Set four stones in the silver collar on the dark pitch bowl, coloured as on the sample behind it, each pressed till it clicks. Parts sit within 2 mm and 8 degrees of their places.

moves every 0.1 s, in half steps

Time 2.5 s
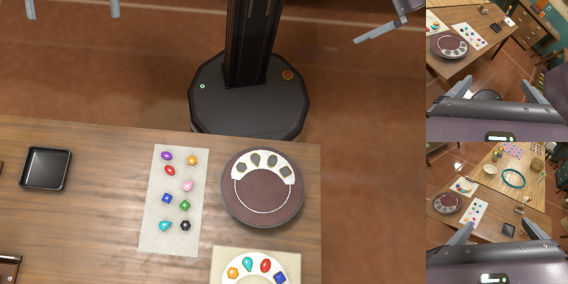C568 R449624348498568427409469473110e423612457 L563653373422562491461462584110e671636423

R501498502500500500460 L501500502
R504500498500500500460
R506504493500498500460 L501498502
R516514478499498503460e485500467
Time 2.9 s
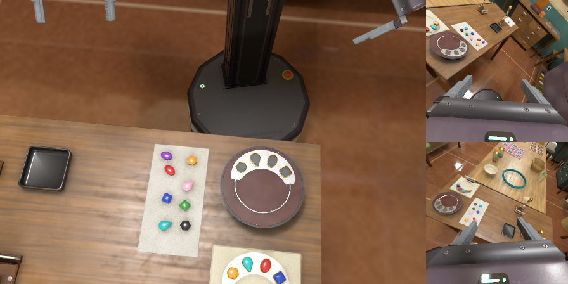C568 R450624346499568427409468473083e422611456 L563652373422562491461462584110e671636423

R529526457497496503460
R540540443498494501460e484474448
R549550437499494498465
R555558441498496496500
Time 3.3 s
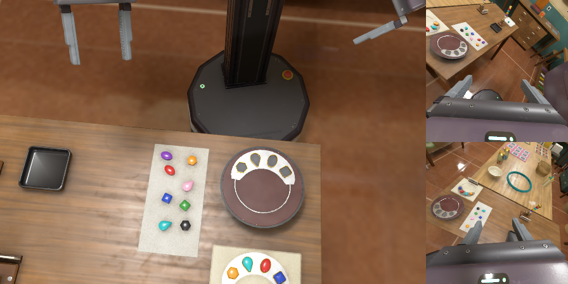C568 R459634333501567426410468469060e418608444 L563653373422562491461462584110e671635423

R556564449498498495500
R557568455498498490500
R557574460499500487500
R555578467499504487500
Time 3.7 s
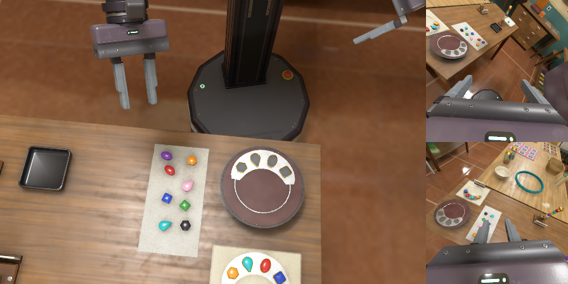C568 R471651322507567426408475469035e415607429 L563652373422562491461462584110e671635423

R551582473501506487500
R548586481502508484500
R547588488503510481500
R541588495503514483500
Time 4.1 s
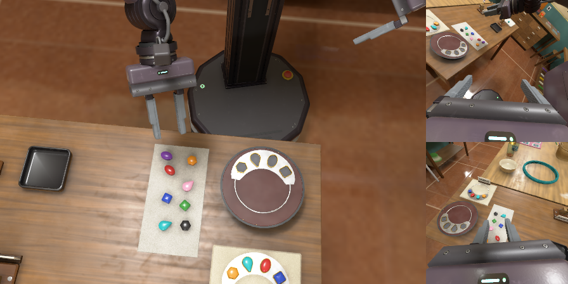C568 R482670318510567427404487475035e415609417 L563653373422562491461462584110e671635423

R536588502504516485500
R530582509505516487500
R521570513506514489500
R514552511505512491500
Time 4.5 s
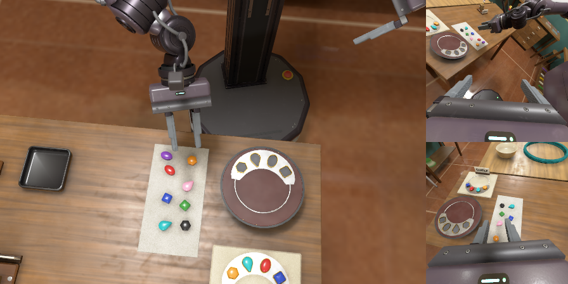C568 R488687319508570429401497487035e417615407 L563653373422562491461462584110e671635423

R509536509504510494500
R506522508502506495500
R505510507
R502502504
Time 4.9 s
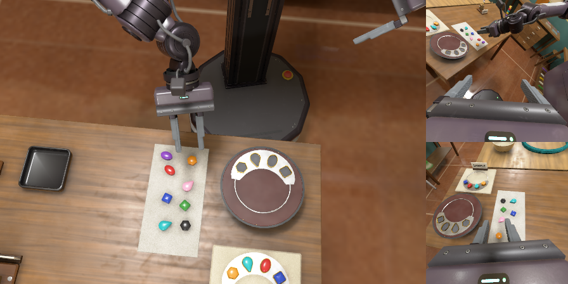C568 R489692320507570429400500490035e417617405 L563652373422562491461462584110e671635423

hold
hold
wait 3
R500496504
hold
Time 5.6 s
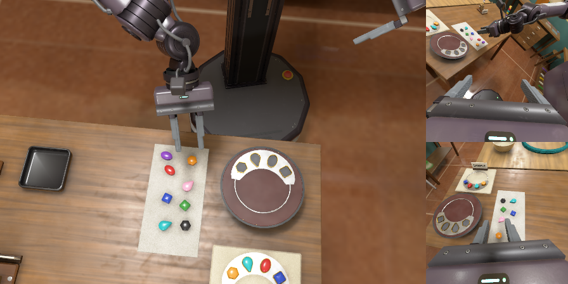C568 R489692320507570429400500490035e417617405 L563653373422562491461462584110e671635423

R501498502
hold
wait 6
R500504504500498500500
R501512506500494500500
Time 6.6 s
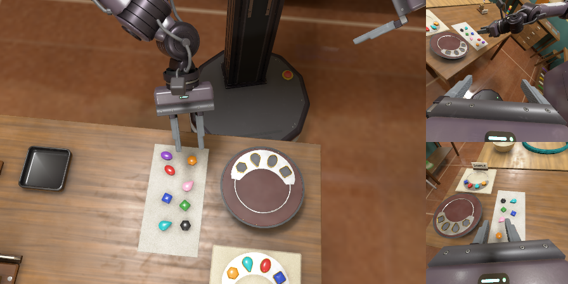C568 R489692320507570429401500490035e417617405 L563652373422562491461462584110e671635423

R502528510501490502500
R503542512501488502500
R501548508500492500500
R501550506500496500500
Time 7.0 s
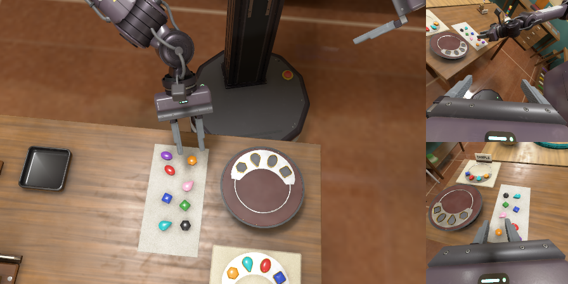C568 R489701322512571430402499483035e417619405 L563652373422562491461462584110e671635423

R502544504
R501538502
R499528503
R500520504
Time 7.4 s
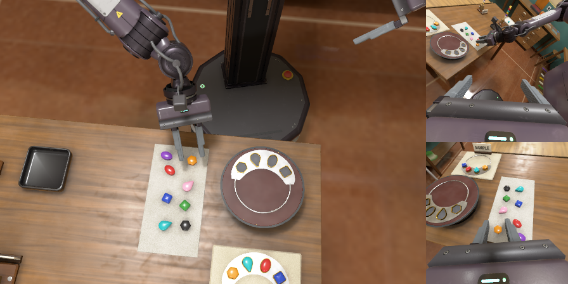C568 R489709322512571431402499482035e418622403 L563653373422562491461462584110e671635423

R501510502
R501504502
hold
hold
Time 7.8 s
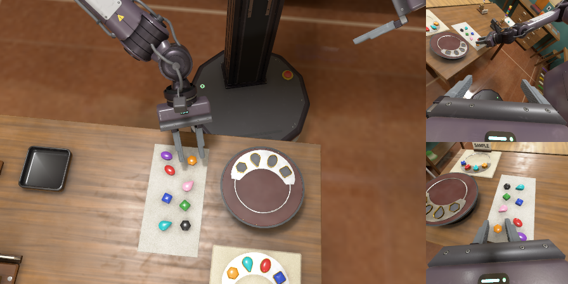C568 R489711322512571431402499482035e419623402 L563652373422562491461462584110e671635423

hold
R501506502499500498500
R501516502
R501522502
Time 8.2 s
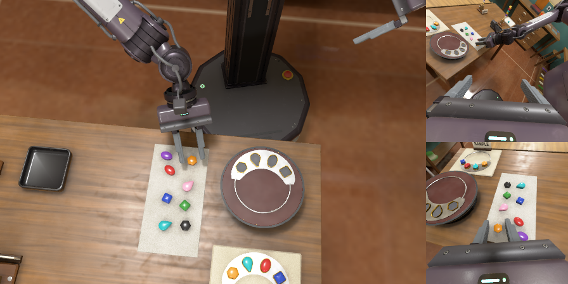C568 R489714322513571430402500482035e419624402 L563652373422562491461462584110e671635423

R501524502
R501516502500498500500
R501508502
hold
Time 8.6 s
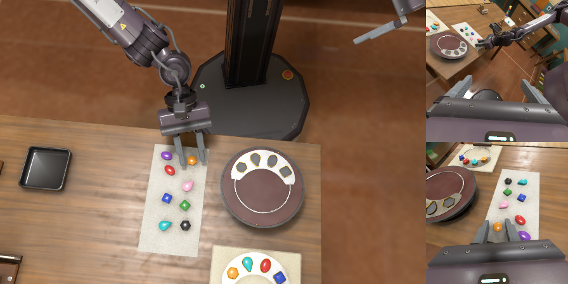C568 R489717322514571431402500481035e420626401 L563652373422562491461462584110e671635423

hold
R499498503500500500465
hold
hold
hold
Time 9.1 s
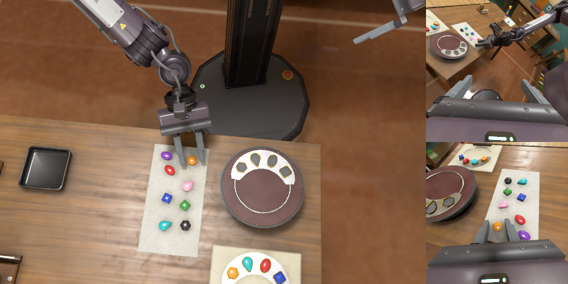C568 R489717322514571431402500481027e420626401 L563652373422562491461462584110e671635423

hold
hold
R503496501
R508488499
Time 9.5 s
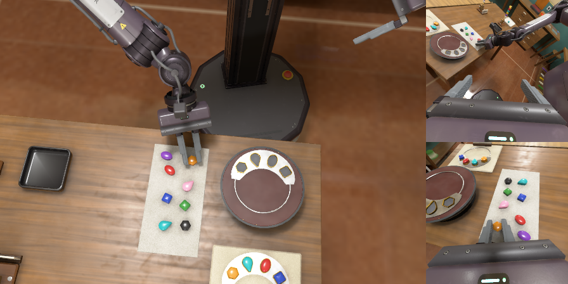C568 R489717322514571431402500481019e420626401 L563652373422562491461462584110e671635423

R518478496500498500500
R542462490500496500500
R564450482500492500500e513506466
R582446477500490500500e523510448
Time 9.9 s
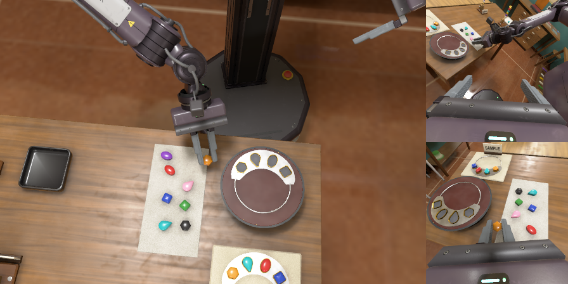C568 R500708319517571431403500477019e421626397 L563653373422562491461462584110e671636423

R585446475500490500500e528516444
R574456480500492500500
R559468485500494500500
R538484492500494500500
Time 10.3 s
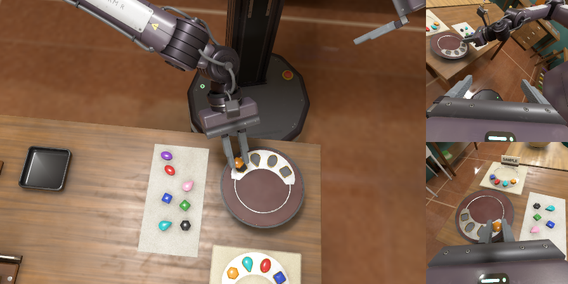C568 R516699314521571432404500471019e427630386 L563652373422562491461462584110e671636423

R519498498
R507506501
R501508502
R499506503
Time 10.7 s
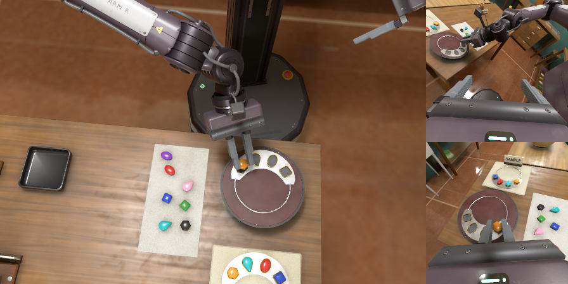C568 R517701314521571433405500470019e429631384 L563652373422562491461462584110e671636423

R499504503
hold
hold
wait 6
R499506503
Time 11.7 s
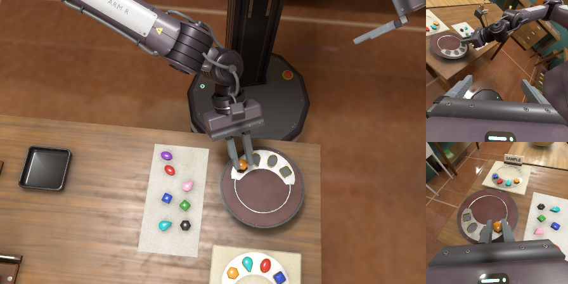C568 R517701314521571433405500470019e428631384 L563652373422562491461462584110e671636423

R499512503500502500500
R501514502
R499512503
R499510503
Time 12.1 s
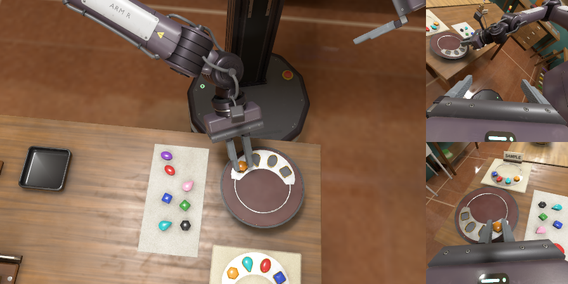C568 R517704314521571433404500471019e429632384 L563653373422562491461462584110e671636423

R499510503
R501512502
R501512502
R499518503
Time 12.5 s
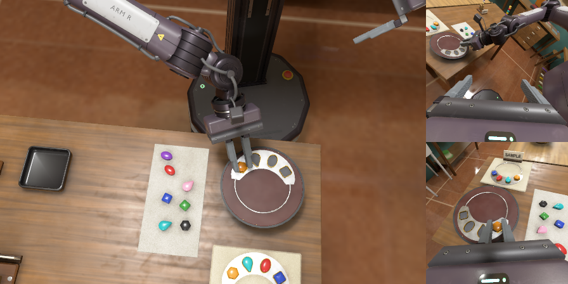C568 R517706314521570432404500471019e429633384 L563652373422562491461462584110e671636423

R499522503
R499522503
hold
hold
R499514503
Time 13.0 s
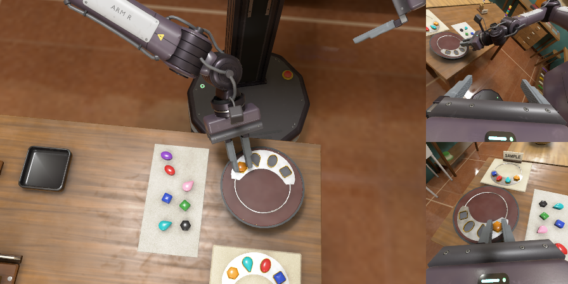C568 R517706314521569431404500471019e429633384 L563652373422562491461462584110e671636423

R499506503
R499500503
R501496502
hold
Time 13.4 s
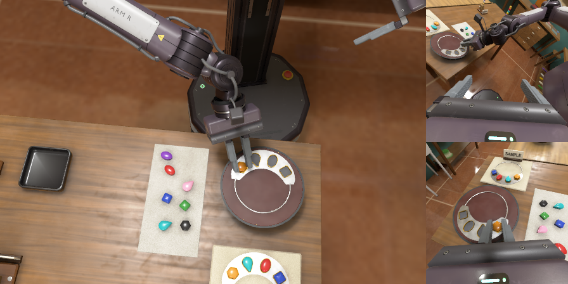C568 R517706314521571433404500471019e429633384 L563653373422562491461462584110e671636423

hold
R501496502498500501500
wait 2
R501498502
R501500502500500500510
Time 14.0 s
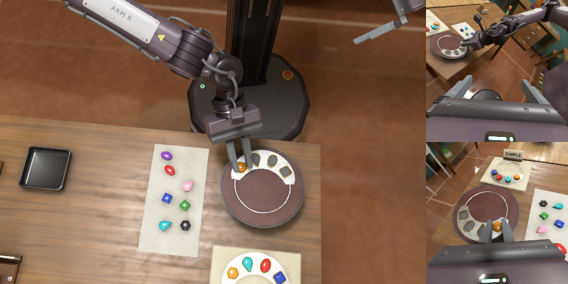C568 R517706314520571433404500471019e429633384 L563652373422562491461462584110e671636423

R501500502500500500507
hold
hold
hold
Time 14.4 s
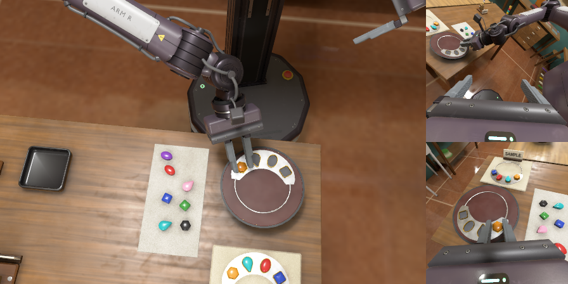C568 R517706314520571433404500471026e429633384 L563652373422562491461462584110e671636423

hold
hold
R497492503
R495482502500498500507
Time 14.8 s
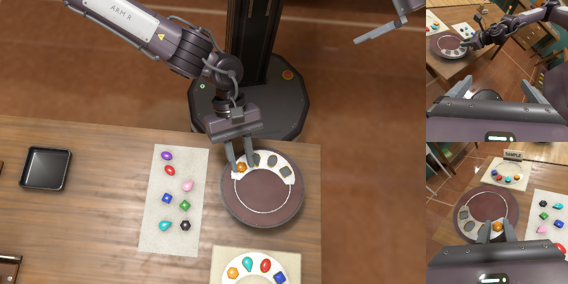C568 R517705314521571433404500471026e429633384 L563652373422562491461462584110e671636423

R485474496498492501500
R470474491498484501500
R452484486499476498500
R440492483499468498500
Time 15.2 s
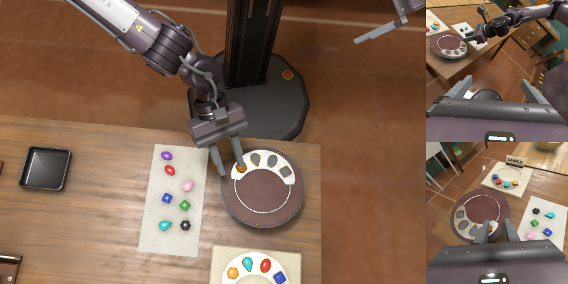C568 R509701311530571436410500457033e424627390 L563652373422562491461462584110e671636423

R434496479499466498500
R436498478499466498500
R436498480497466499500
R435500483497464499500
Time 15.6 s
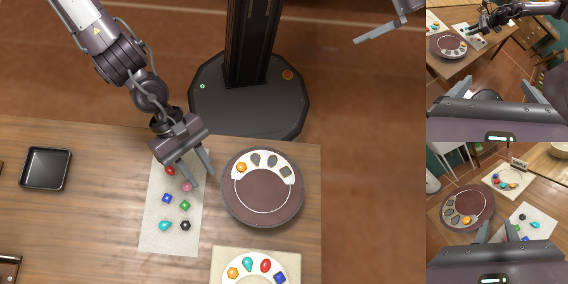C568 R494701306547569445424500435033e419621399 L563652373422562491461462584110e671636423

R435502483500464500500
R437506482500466500500
R444516483499470498500
R452528486499474498500
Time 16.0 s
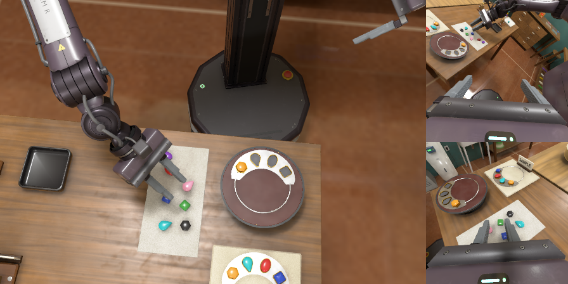C568 R480704302559569458442500418033e420621398 L563652373422562491461462584110e671636423

R466532491499480498500
R479530496500488500500
R491524500
R499516503
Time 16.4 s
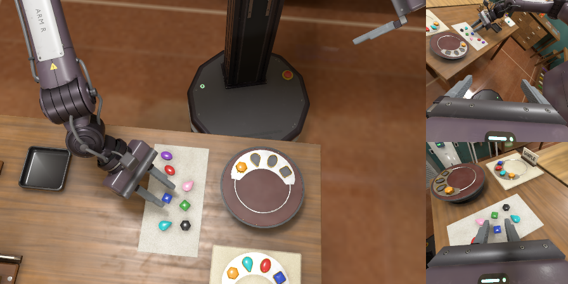C568 R476710301563569463449500414033e422624394 L563652373422562491461462584110e671636423

R502508504500500500500
hold
R501500502
hold
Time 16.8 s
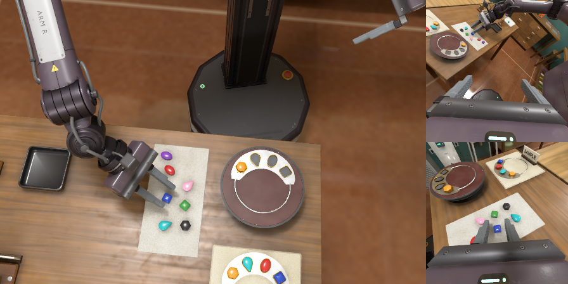C568 R476711301563569463449500414033e422625393 L563652373422562491461462584110e671636423

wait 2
R503498503500498500500
R503498503498496501500
R503504503498494501500
R503510503500494500500
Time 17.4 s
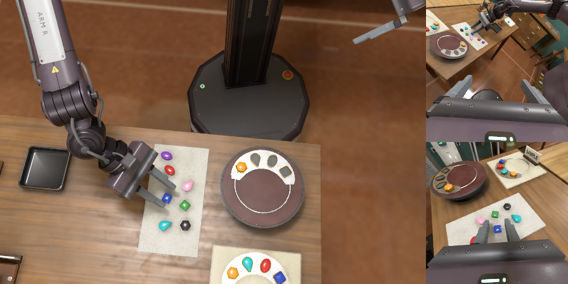C568 R476712301564568464452500413033e422625393 L563652373422562491461462584110e671636423

R503518501
R501524502
R502518504
R502508504
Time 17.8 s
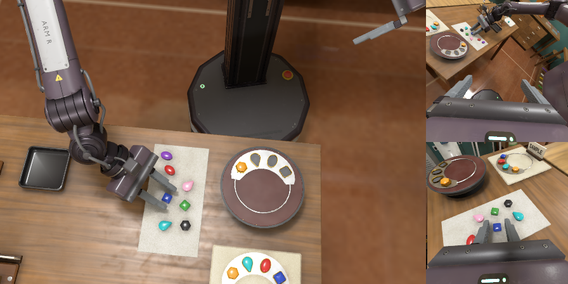C568 R476716301564568466453500412033e424627391 L563653373422562491461462584110e671636423

hold
hold
R503498501500500500467
hold
R501498502
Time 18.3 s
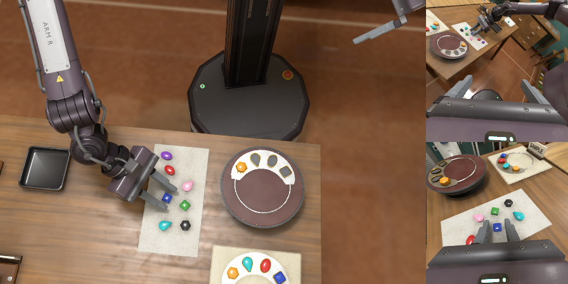C568 R476717301564568466453500412033e424627391 L563652373422562491461462584110e671636423

hold
hold
hold
R503496503
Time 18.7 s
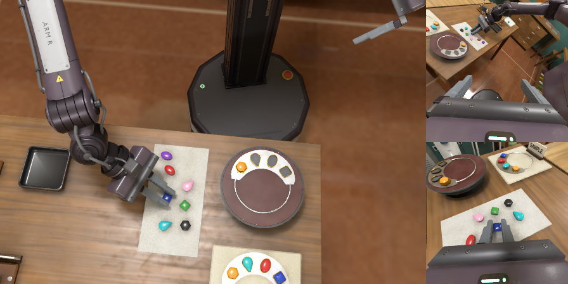C568 R476717301564568466453500412018e424627391 L563652373422562491461462584110e671636423

R508488503
R518478505500504500500
R541464508501510502500e492482512
R564450511498516501500e490480513
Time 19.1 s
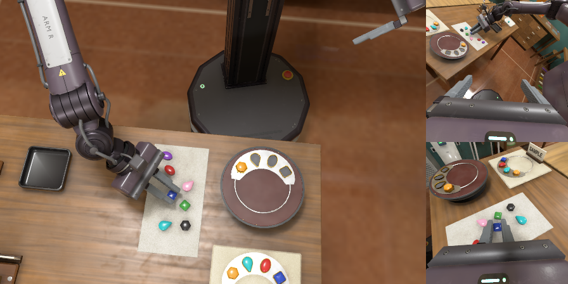C568 R481713302563569463449500414017e423625393 L562652373422562491461462584110e671636423

R581444515498520501500
R586446517500522500500
R590456515500522500500
R589466513500522500500
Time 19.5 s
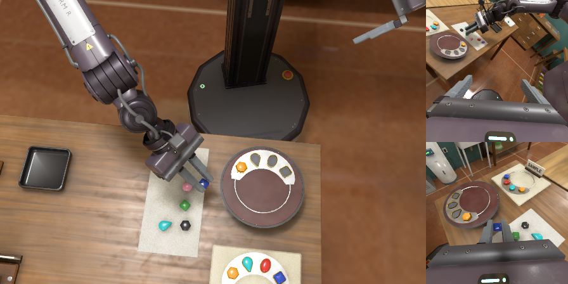C568 R499701304555569453436500423017e421623394 L563652373422562491461462584110e671636423

R590480515499522498500
R589492518499522498500
R589498518500522500500
R588498516500522500500e539530445
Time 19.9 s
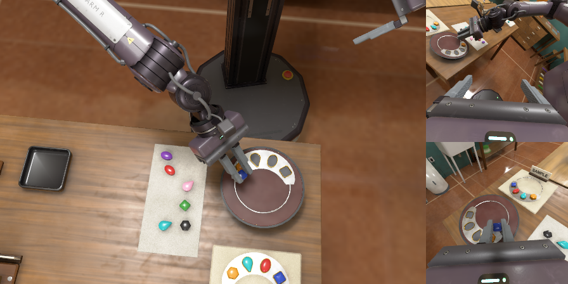C568 R519699308547569445424500435017e426628387 L563653373422562491461462584110e671636423

R585498515498522501500
R581498515498520501500
R567500514500518500500
R553500512500514500500
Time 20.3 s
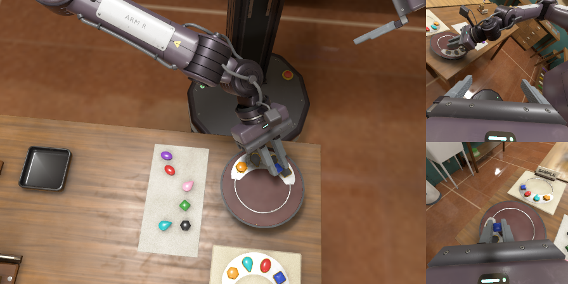C568 R537699310538568438415500448017e436635376 L563653373422562491461462584110e671636423

R532502508500508500500
R515506504500504500500
R503508503
R499506503
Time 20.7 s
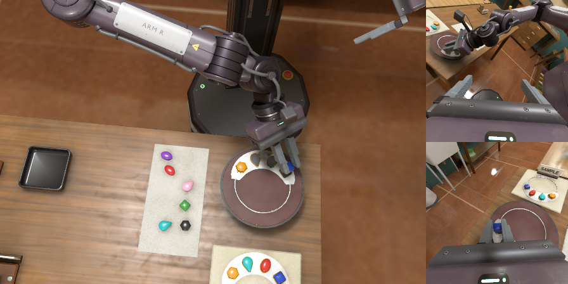C568 R542700311535569436413500451017e441638373 L563652373422562491461462584110e671636423

R498504501
R498504501
R499502503
hold
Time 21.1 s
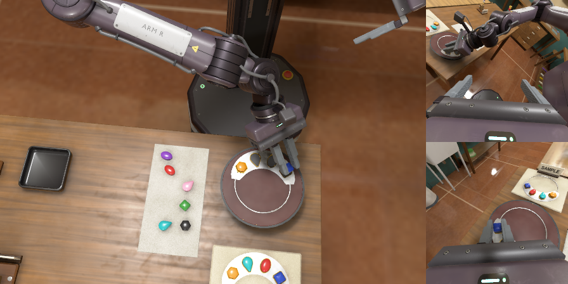C568 R542701311535569436413500451017e441638373 L563653373422562491461462584110e671636423

hold
hold
R498506501500502500500
R496512500
R498512501
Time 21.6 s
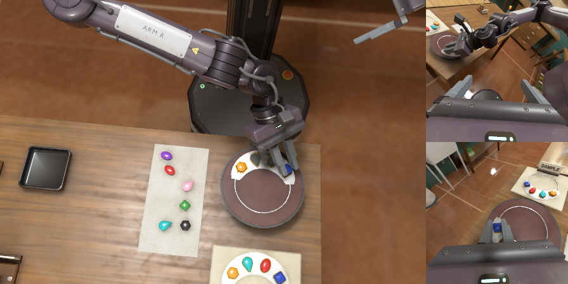C568 R541703311535569436412500452017e441639373 L563653373422562491461462584110e671636423

R498510501
R499510503
R499510503
R499510503
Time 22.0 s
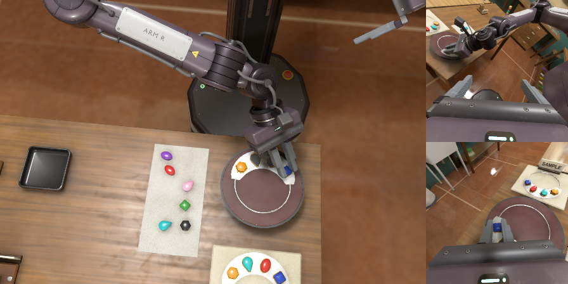C568 R541705311535568436412500452018e441640373 L563652373422562491461462584110e671636423

R499514503
R499518503
R499524503
hold
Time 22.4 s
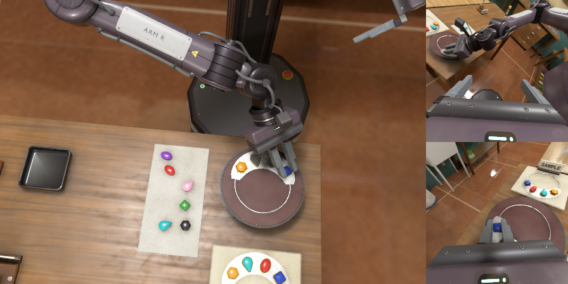C568 R541706311535567435412500452018e441640373 L563652374422562491461462584110e671636423

hold
R499514503
R499508503
R499502503
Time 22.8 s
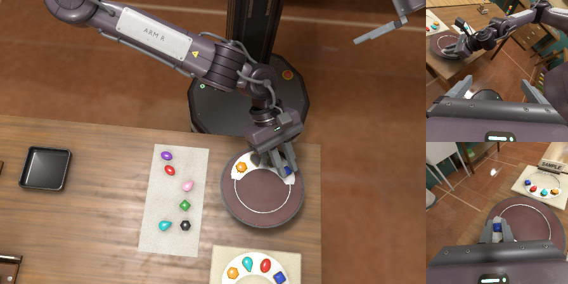C568 R541706311535568436412500452018e441640373 L563653373422562491461462584110e671636423

R499498503
R499496503
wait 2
R499498503
R499500503500500500510
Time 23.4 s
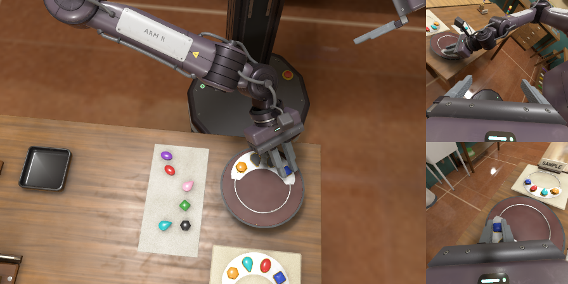C568 R541706311535569436412500452017e441640373 L563652373422562491461462584110e671636423

R499502503500500500507
hold
hold
hold
hold
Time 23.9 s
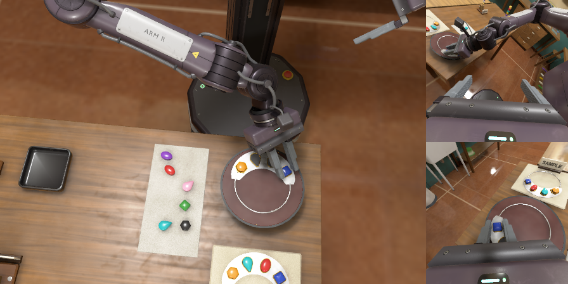C568 R541706311535569436412500452024e441640373 L563653373422562491461462584110e671636423

R499496503
R498488501
R493478499500498500510
R475474493500490500500
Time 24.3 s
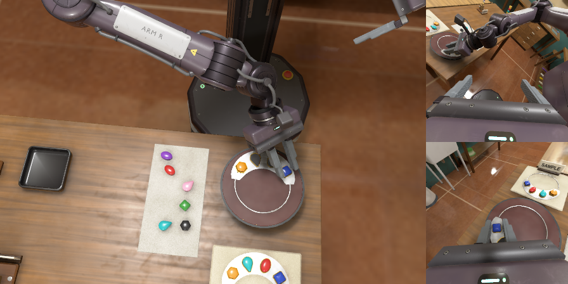C568 R540703311536569437413500450024e441639373 L563652373422562491461462584110e671636423

R452476484500480500500
R430486476500470500500
R418494473500464500500
R415496470500462500500
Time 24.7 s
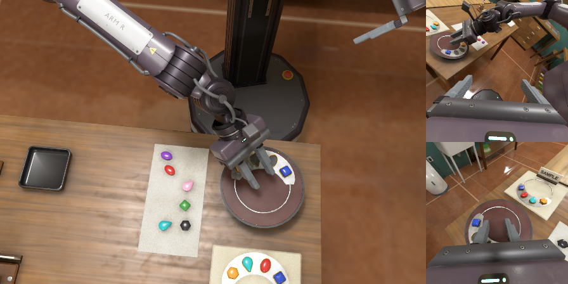C568 R524701305549569447427500432034e431631381 L563652373422562491461462584110e671636423

R415498470499462498500
R415500472499462498500
R417498471500462500500e496478500
R417498471501462502500
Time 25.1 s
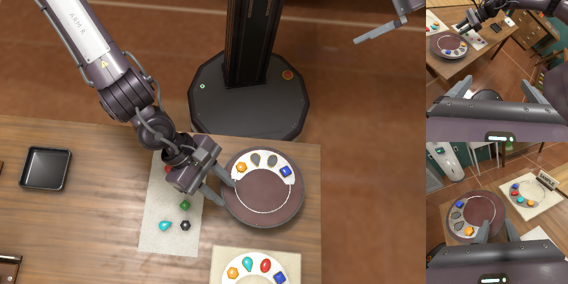C568 R505701298563569463450499413034e426626385 L563652373422562491461462584110e671636423

R415498472500462500500
R416500474502462499500
R418502473502462499500
R422512473500464500500
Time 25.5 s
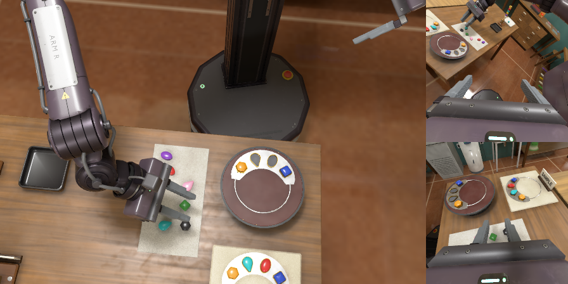C568 R486702291571568483477500403034e431624378 L563652373422562491461462584110e671636423

R428522475500468500500e577488418
R444528481500476500500
R459528485498484501500
R479528496499490503500
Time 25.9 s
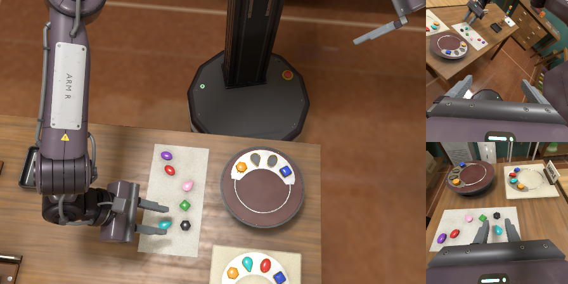C568 R475708287573568495493500400034e447624363 L563653373422562491461462584110e671636423

R494520501
R500512504
R500506504
R501502502
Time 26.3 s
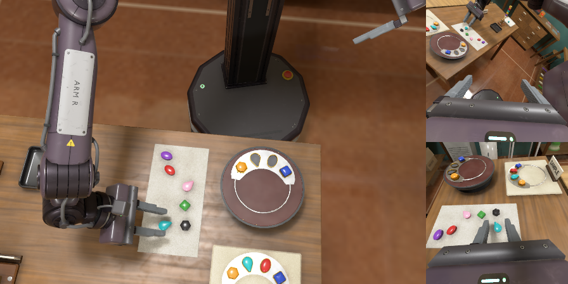C568 R474711286572569496494500400034e450626361 L563652373422562491461462584110e671636423

hold
hold
hold
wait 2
R502496505
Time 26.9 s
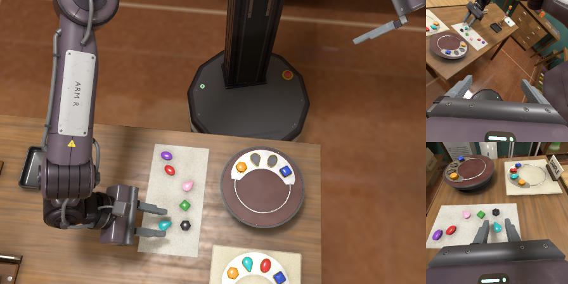C568 R474711286572569496494500400034e450627361 L563652373422562491461462584110e671636423

hold
hold
hold
R504506505499500498500
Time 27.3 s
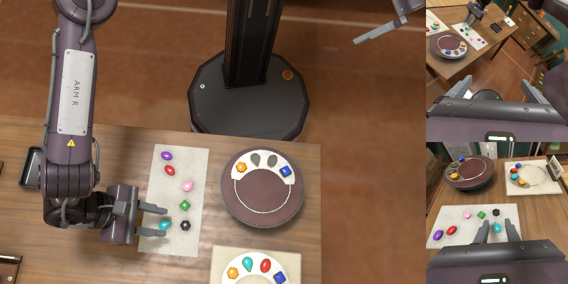C568 R474711286572569496494500400034e450626361 L563652373422562491461462584110e671636423

R507514506
R505520507
R502522504
R502516504
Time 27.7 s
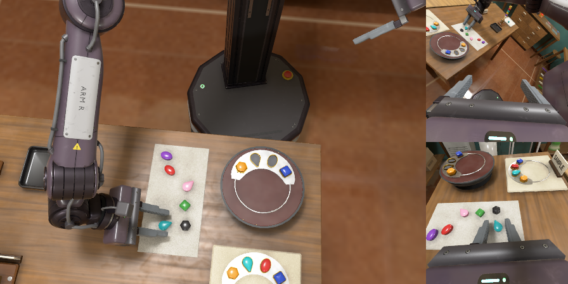C568 R475716287573568496494500400034e452630361 L563653373422562491461462584110e671636423

R503506503
R502500504
hold
R502498504500500500465
hold
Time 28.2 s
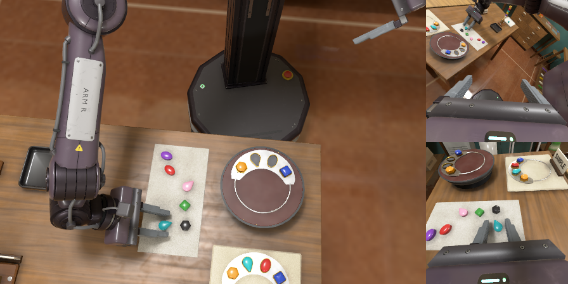C568 R475717287573568496494500400034e453631361 L563652373422562491461462584110e671636423

hold
hold
hold
hold
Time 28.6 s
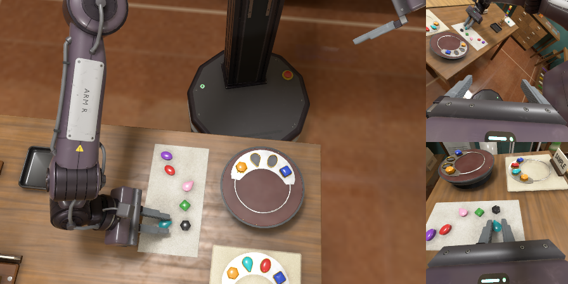C568 R475717287573568496494500400019e453631361 L563653373422562491461462584110e671636423

R502494504
R502484505500504500500
R509472509500508500500
R521456517500518500500
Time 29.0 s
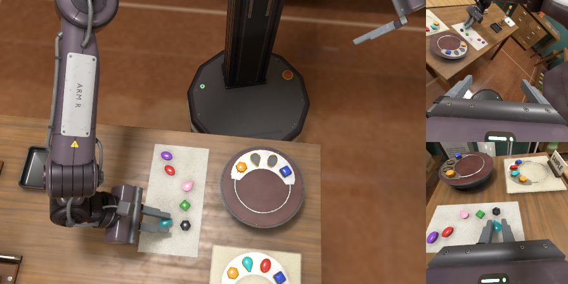C568 R476714287573568494491500400019e448628363 L563653373422562491461462584110e671636423

R530444524500528500500
R534438527500532500500
R537442525500534500500
R541458523499534498500
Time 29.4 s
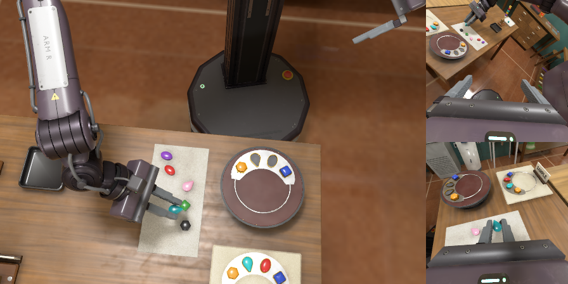C568 R482702292569569477468500405019e429624381 L562652373422562491461462584110e671636423

R541476523499536498500
R539488524500536500500
R537494525500536500500
R538498527499536498500
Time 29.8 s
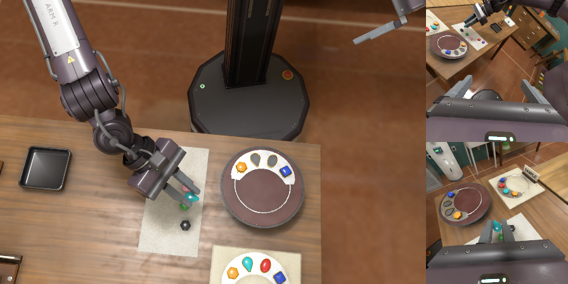C568 R491699297560569459443500418019e423623392 L563653373422562491461462584110e671636423

R538498527500534500500
R537498525500534500500
R537498525500536500500
R535500526500536500500
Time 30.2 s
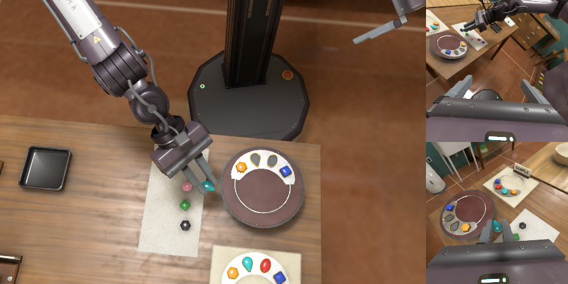C568 R499699302547568444423501437019e421623395 L563652373422562491461462584110e671636423

R535500526498536501500e507506486
R535498526498536501500
R535498524500536500500
R535500526501536502500
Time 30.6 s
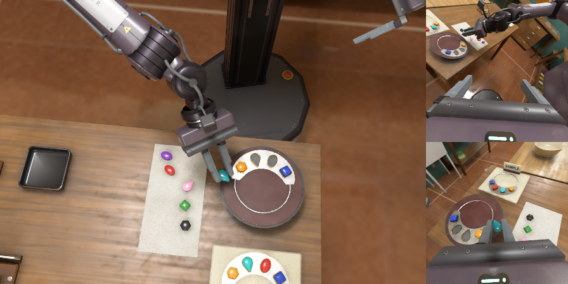C568 R507699308529568433408501460019e423625392 L563652373422562491461462584110e671636423

R535500526501536502500
R535498526500536500500
R534498527500536500500
R534500529501536502500
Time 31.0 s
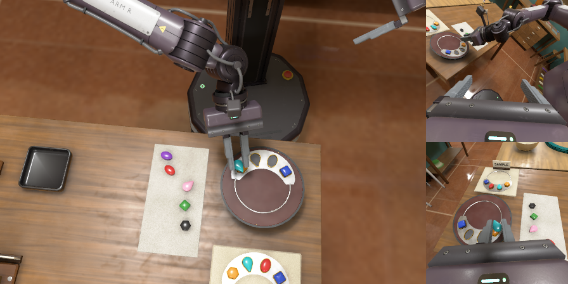C568 R515699313510569428401501487019e431633382 L563653373422562491461462584110e671636423

R535500524499534503500
R531498521498530501500
R528496518500526500500
R518500516500524500500
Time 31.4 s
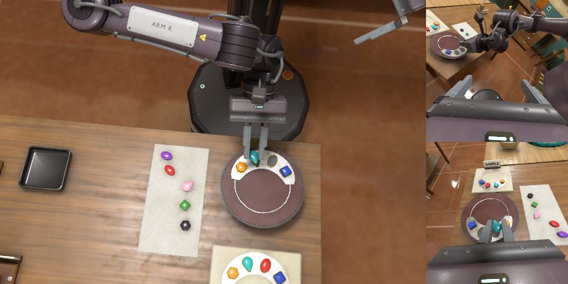C568 R523698318494568427400501509019e448657380 L563653373422562491461462584110e671636423

R508506514500520500500
R505506511500512500500
R500508504
R496508502
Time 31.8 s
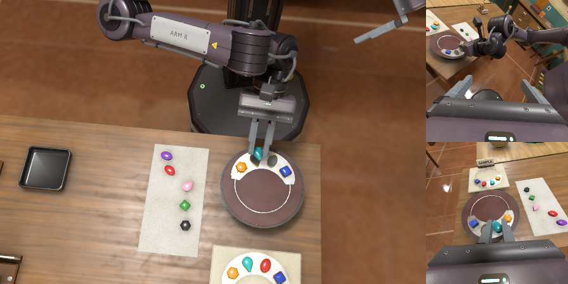C568 R524700320487569428402501519019e456668386 L563652373422562491461462584110e671636423

R498506501
R499504503
hold
R499498503
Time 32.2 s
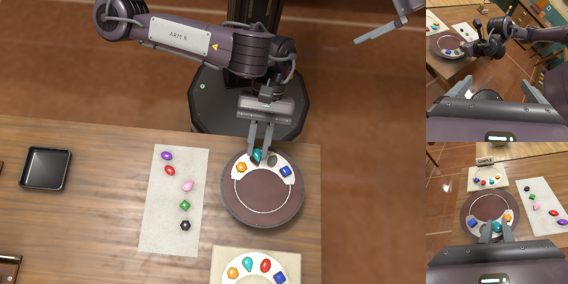C568 R524701320487569429402501519019e455666384 L563652373422562491461462584110e671636423

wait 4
R498498501
R497500499
hold
hold
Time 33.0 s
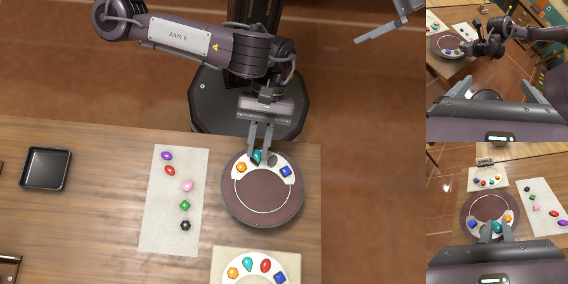C568 R524701319487569428402501519019e455665384 L563653373422562491461462584110e671636423

hold
R499504503501500502500
R499510503
R501512502
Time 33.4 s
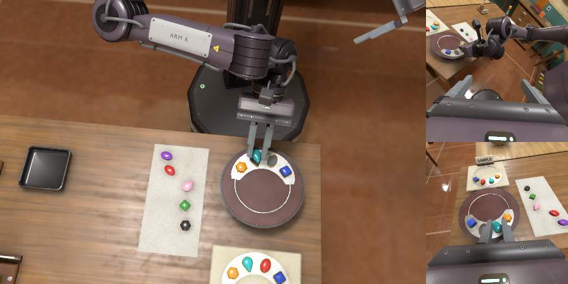C568 R524703319486569429402500519019e455665383 L563652373422562491461462584110e671636423

R498512501
R499510503
R499508503
R499510503
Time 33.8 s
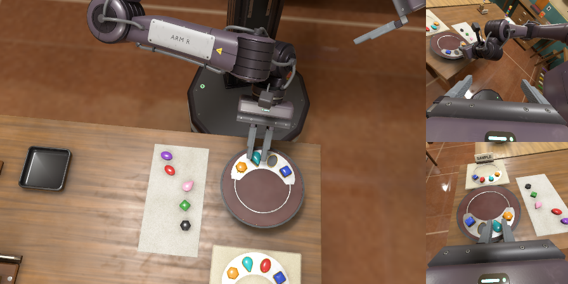C568 R524705319486568429402500519019e454661379 L563653373422562491461462584110e671636423

R500514504
R500516504
R500520504
R500520504
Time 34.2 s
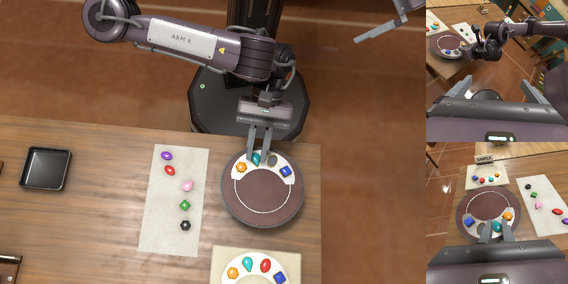C568 R524706319486567427402500519019e453657376 L563652374422562491461462584110e671636423

hold
hold
R500512504
R500504504
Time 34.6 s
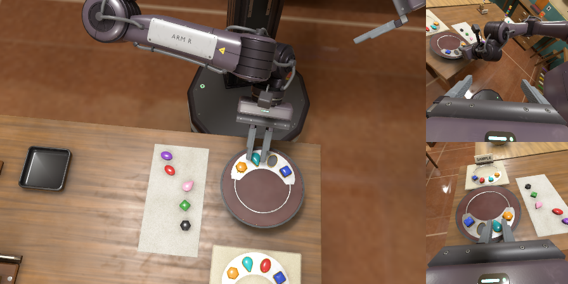C568 R524706319486567428402500520019e453658377 L563653373422562491461462584110e671636423

R500500504
R500494504
hold
hold
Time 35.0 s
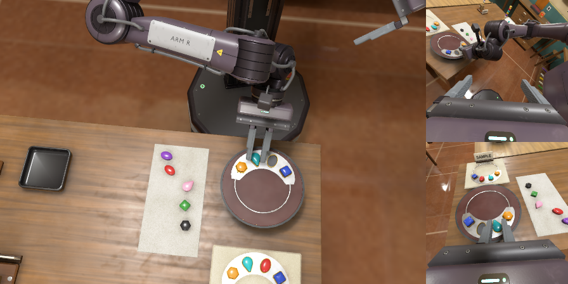C568 R524706319486569429402500519019e453661379 L563653373422562491461462584110e671636423

R500496504
R500498504498500501510
R500500504498500501507
hold
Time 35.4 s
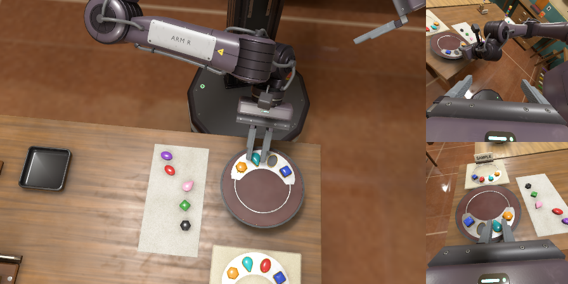C568 R524706319486568428402500519022e453659378 L563652373422562491461462584110e671636423

hold
R499496503
R498488501
R492478501500500500515
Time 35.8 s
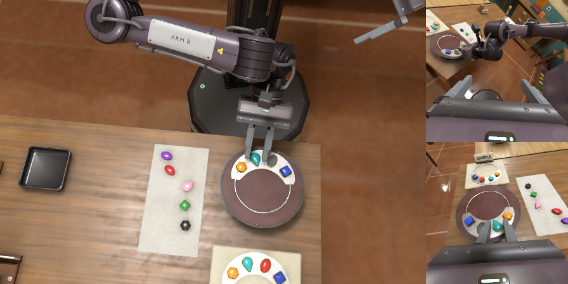C568 R524705319486568428402500519026e454661379 L563653373422562491461462584110e671636423

R468474501502506499500
R438474499502514499500
R411484498500520500500
R394494497500524500500
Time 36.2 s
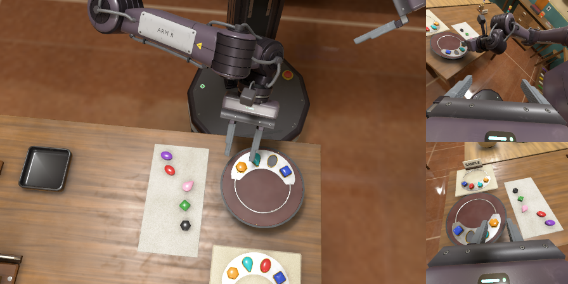C568 R512701319480569431404500528041e450667391 L563652373422562491461462584110e671636423

R388498495500526500500
R389500496500526500500
R394510499500524500500
R403522497500522500500
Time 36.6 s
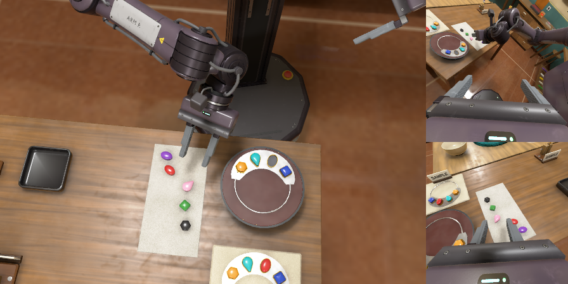C568 R487702318467570436411500546041e440663400 L563652373422562491461462584110e671636423

R424532496500518500500
R449536498502512499500
R474528501502506499500
R491520504
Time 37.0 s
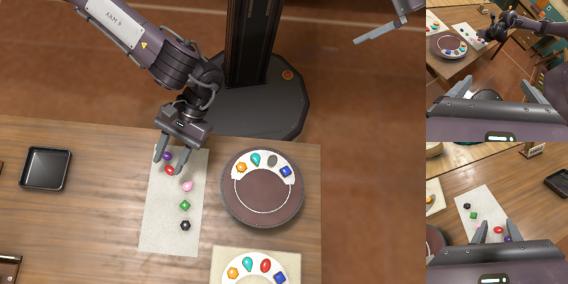C568 R475709316461570440416500554041e431651397 L563653373422562491461462584110e671636423

R498512505
R499504503
R501502502
R501500502
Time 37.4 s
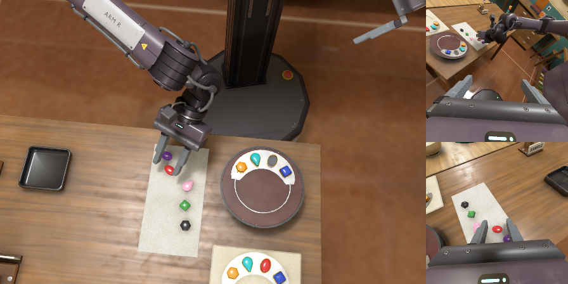C568 R475711317461570440416500554041e430648396 L563652373422562491461462584110e671636423

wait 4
R501498502
hold
R501498502
hold
hold
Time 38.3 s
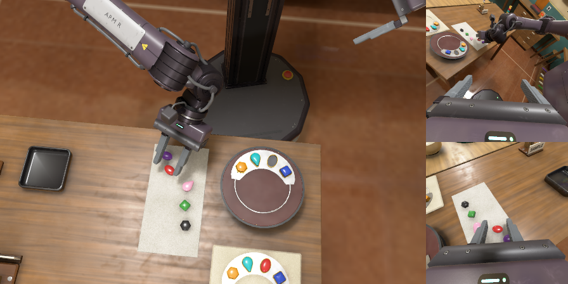C568 R475711317461570440416500554041e430648396 L563652373422562491461462584110e671636423

R501498502500504500500
R501498502498506501500
R503498501498510501500
R501500502500514500500
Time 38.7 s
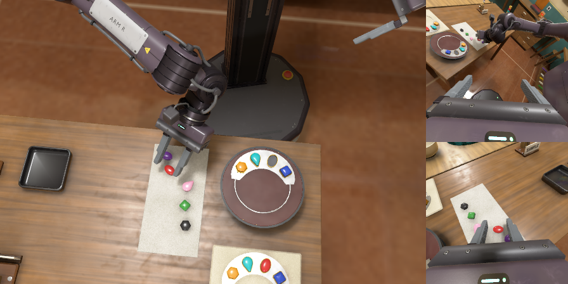C568 R475711317458570442420500559041e433653397 L563652373422562491461462584110e671636423

R500508504500512500500
R499514503500508500500
R501520502
R501524502500502500500
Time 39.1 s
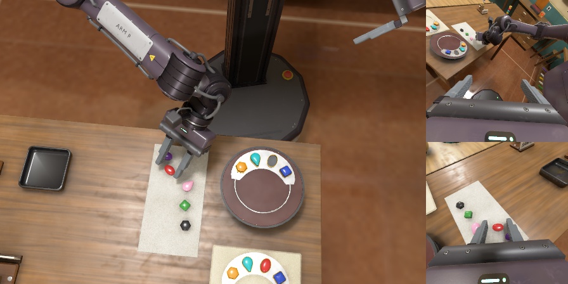C568 R475715317455570445423500564041e436657397 L563652373422562491461462584110e671636423

R498516501
R499508503
R499502503
hold
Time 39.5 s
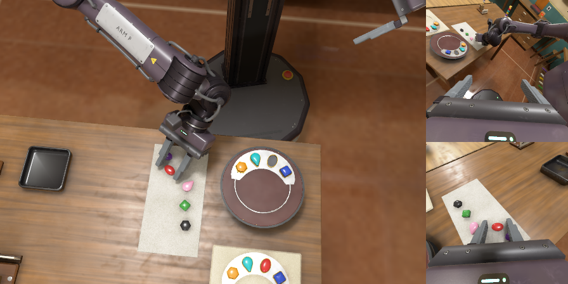C568 R475717317454570445423500564041e435655395 L563652373422562491461462584110e671636423

hold
R501498502500500500460
hold
hold
hold
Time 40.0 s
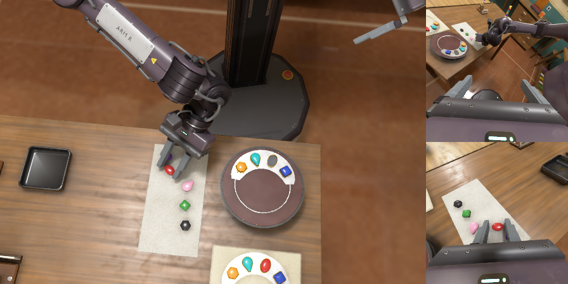C568 R475717317454570445423500564027e435655395 L563653373422562491461462584110e671636423

hold
hold
hold
R503486503500496500500
R510472502500492500500
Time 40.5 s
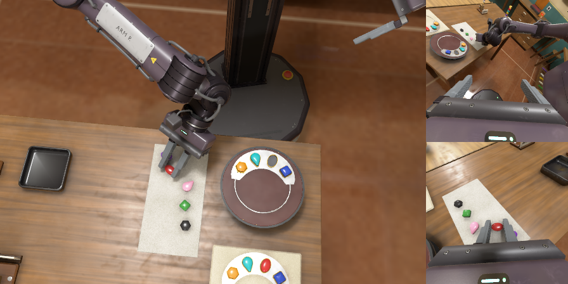C568 R475716317455570445422500563026e435655396 L563653373422562491461462584110e671636423

R521456502498482501500
R531444502498472501500
R538440501500468500500
R541444499500466500500
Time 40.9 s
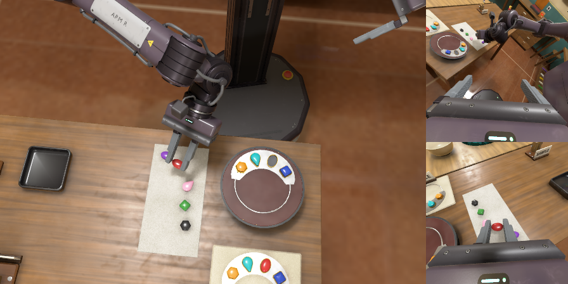C568 R482705317466570437412500547026e433653397 L563652373422562491461462584110e671636423

R542460501500466500500
R542476501500464500500
R540490502502464499500
R540496502502464499500
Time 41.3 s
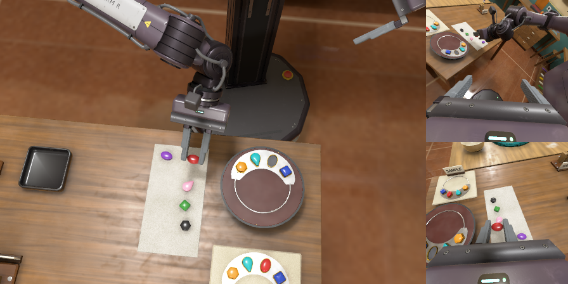C568 R491699317484570431402499522026e427641395 L563653373422562491461462584110e671636423

R540498502499464498500
R540498502499464498500
R542498501500464500500
R542498501498464501500
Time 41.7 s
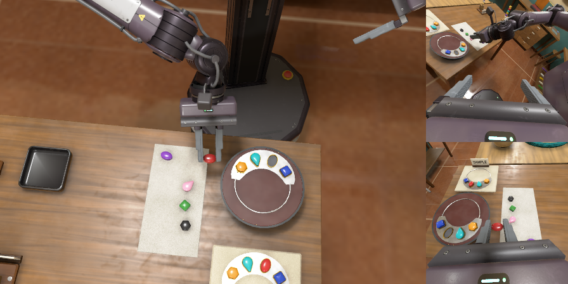C568 R500699317504570429400499494026e423634396 L563652373422562491461462584110e671636423

R540498502499464498500
R541498504499464498500
R541500504500466500500
R541500504500466500500
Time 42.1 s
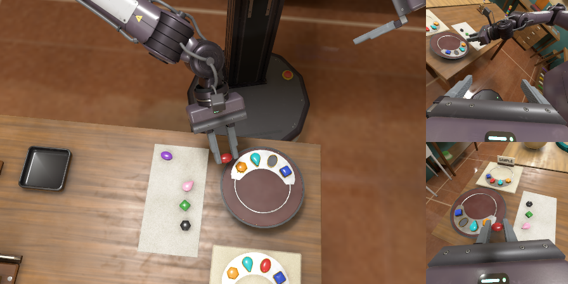C568 R509699317523570432405499468026e423633396 L563652373422562491461462584110e671636423

R541498504500464500500
R541498504500464500500
R541498504500464500500
R539498505500464500500
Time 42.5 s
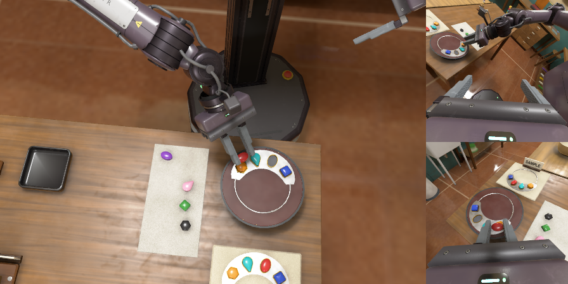C568 R518699317540570441418499443026e424634394 L563652373422562491461462584110e671636423

R538498503500466500500
R541500504500466500500
R541498504500464500500
R539498505502464499500
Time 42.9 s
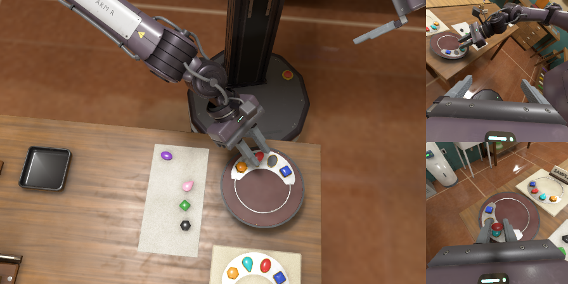C568 R527699317554570454436499423026e427636390 L563652373422562491461462584110e671636423

R537498505502468499500
R533500505500472500500
R523502503500478500500
R514504502500486500500
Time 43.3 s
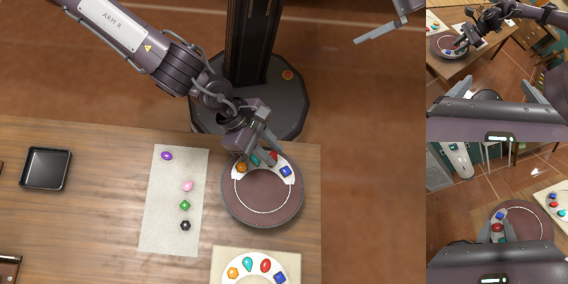C568 R534700318563570468455500411026e431638385 L563653373422562491461462584110e671636423

R508504503
R502508504500498500500
R499508503
R498504501
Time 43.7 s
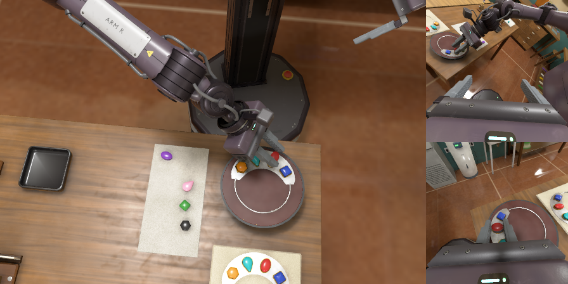C568 R535701318564570470457500410026e432639384 L563652373422562491461462584110e671636423

hold
R499500503
hold
hold
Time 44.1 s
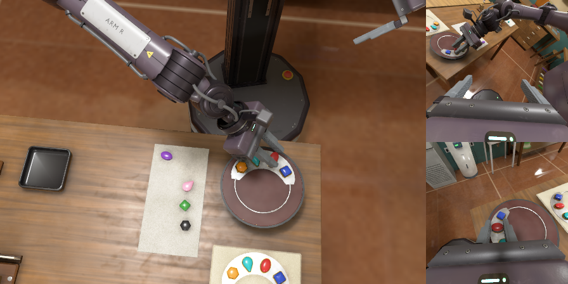C568 R535702318564570470457500410026e432639384 L563653373422562491461462584110e671636423

hold
R501504502
R501510502498498501500
R499512503
R499512503
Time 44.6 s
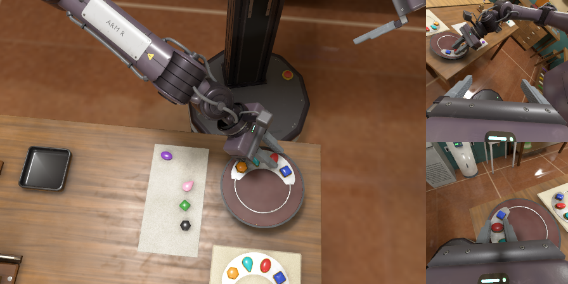C568 R535704318564570470458499409026e432640384 L563653373422562491461462584110e671636423

R499510503
R501510502
R501510502
R501512502
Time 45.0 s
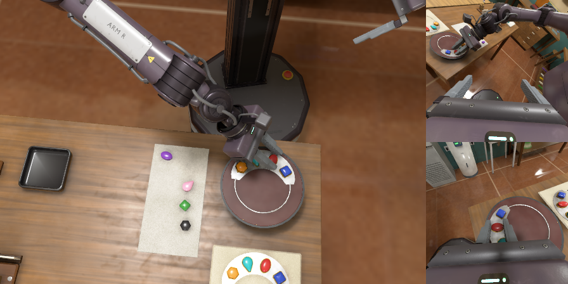C568 R535705318565570470458499409026e432641385 L563652373422562491461462584110e671636423

R501518502
R501524502
hold
hold
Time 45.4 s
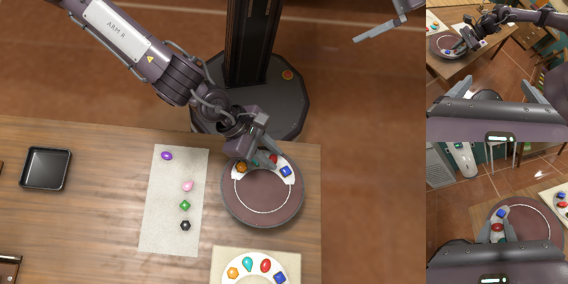C568 R535706318565569469458499409026e432641385 L563652374422562491461462584110e671636423

R501514502
R501506502
R501500502
R501496502
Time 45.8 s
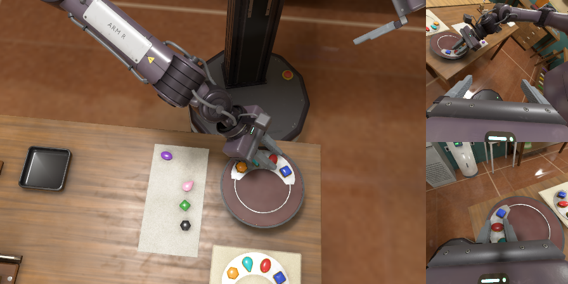C568 R535706318564570470458499409026e432641384 L563653373422562491461462584110e671636423

R501494502
hold
hold
R501498502
R501500502499500498510
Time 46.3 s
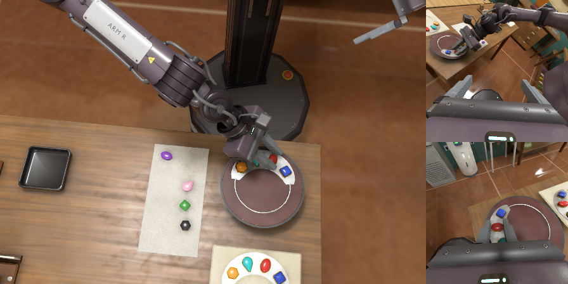C568 R535706318564570470458499409026e432641384 L563652373422562491461462584110e671636423

R501500502500500500507
hold
hold
hold
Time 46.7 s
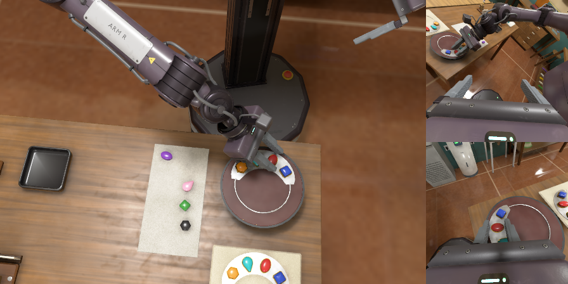C568 R535706318564571470458499409033e433641384 L563653373422562491461462584110e671636423

hold
hold
R499494503
R499484503500500500537
R498466501
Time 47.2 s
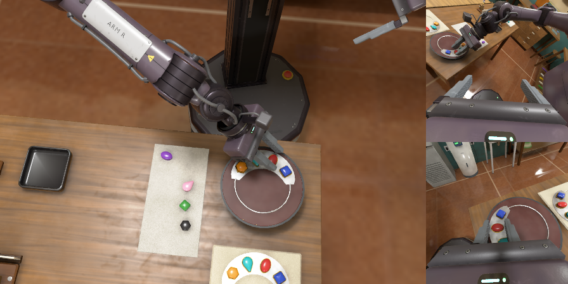C568 R535704318564571470458500409033e432640384 L563652373422562491461462584110e671636423

R496450500
R481440497
R467436495
R455438492
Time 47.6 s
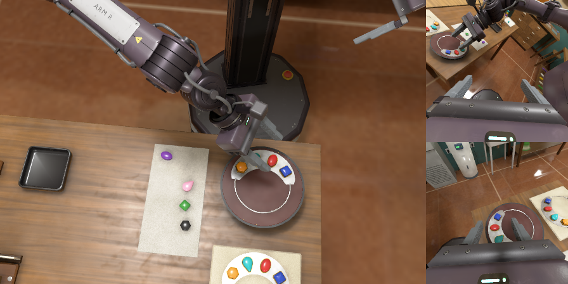C568 R530690317564571470458499409069e429635386 L563652373422562491461462584110e671636423

R447442488
R454454490
R464468494
R479480496
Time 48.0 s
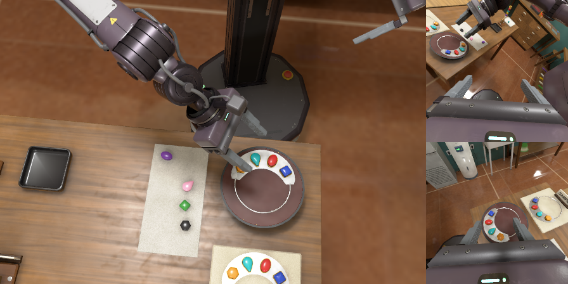C568 R521682314564571470458499409070e425628390 L563652373422562491461462584110e671636423

R488490499
hold
hold
hold
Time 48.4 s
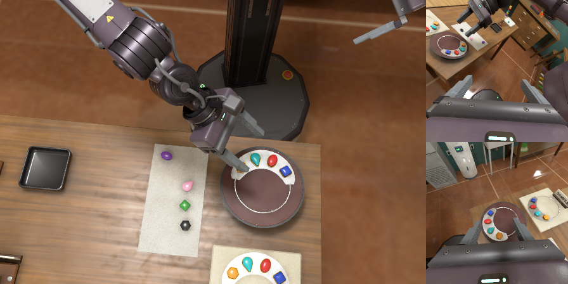C568 R520681314564571470458499409070e424628390 L563653373422562491461462584110e671636423

hold
hold
hold
hold
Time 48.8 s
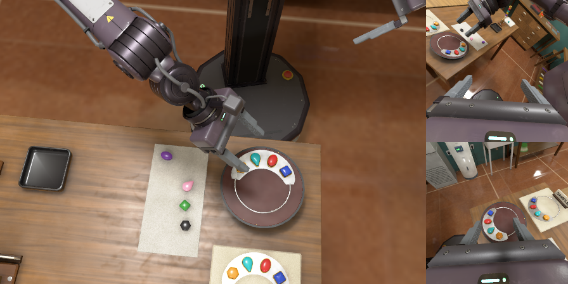C568 R520681314564571470458499409070e424628390 L563652373422562491461462584110e671636423

hold
hold
hold
hold
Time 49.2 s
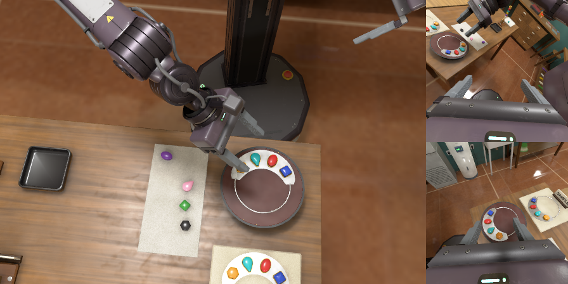C568 R520681314564571470458499409070e424628390 L563652373422562491461462584110e671636423

done
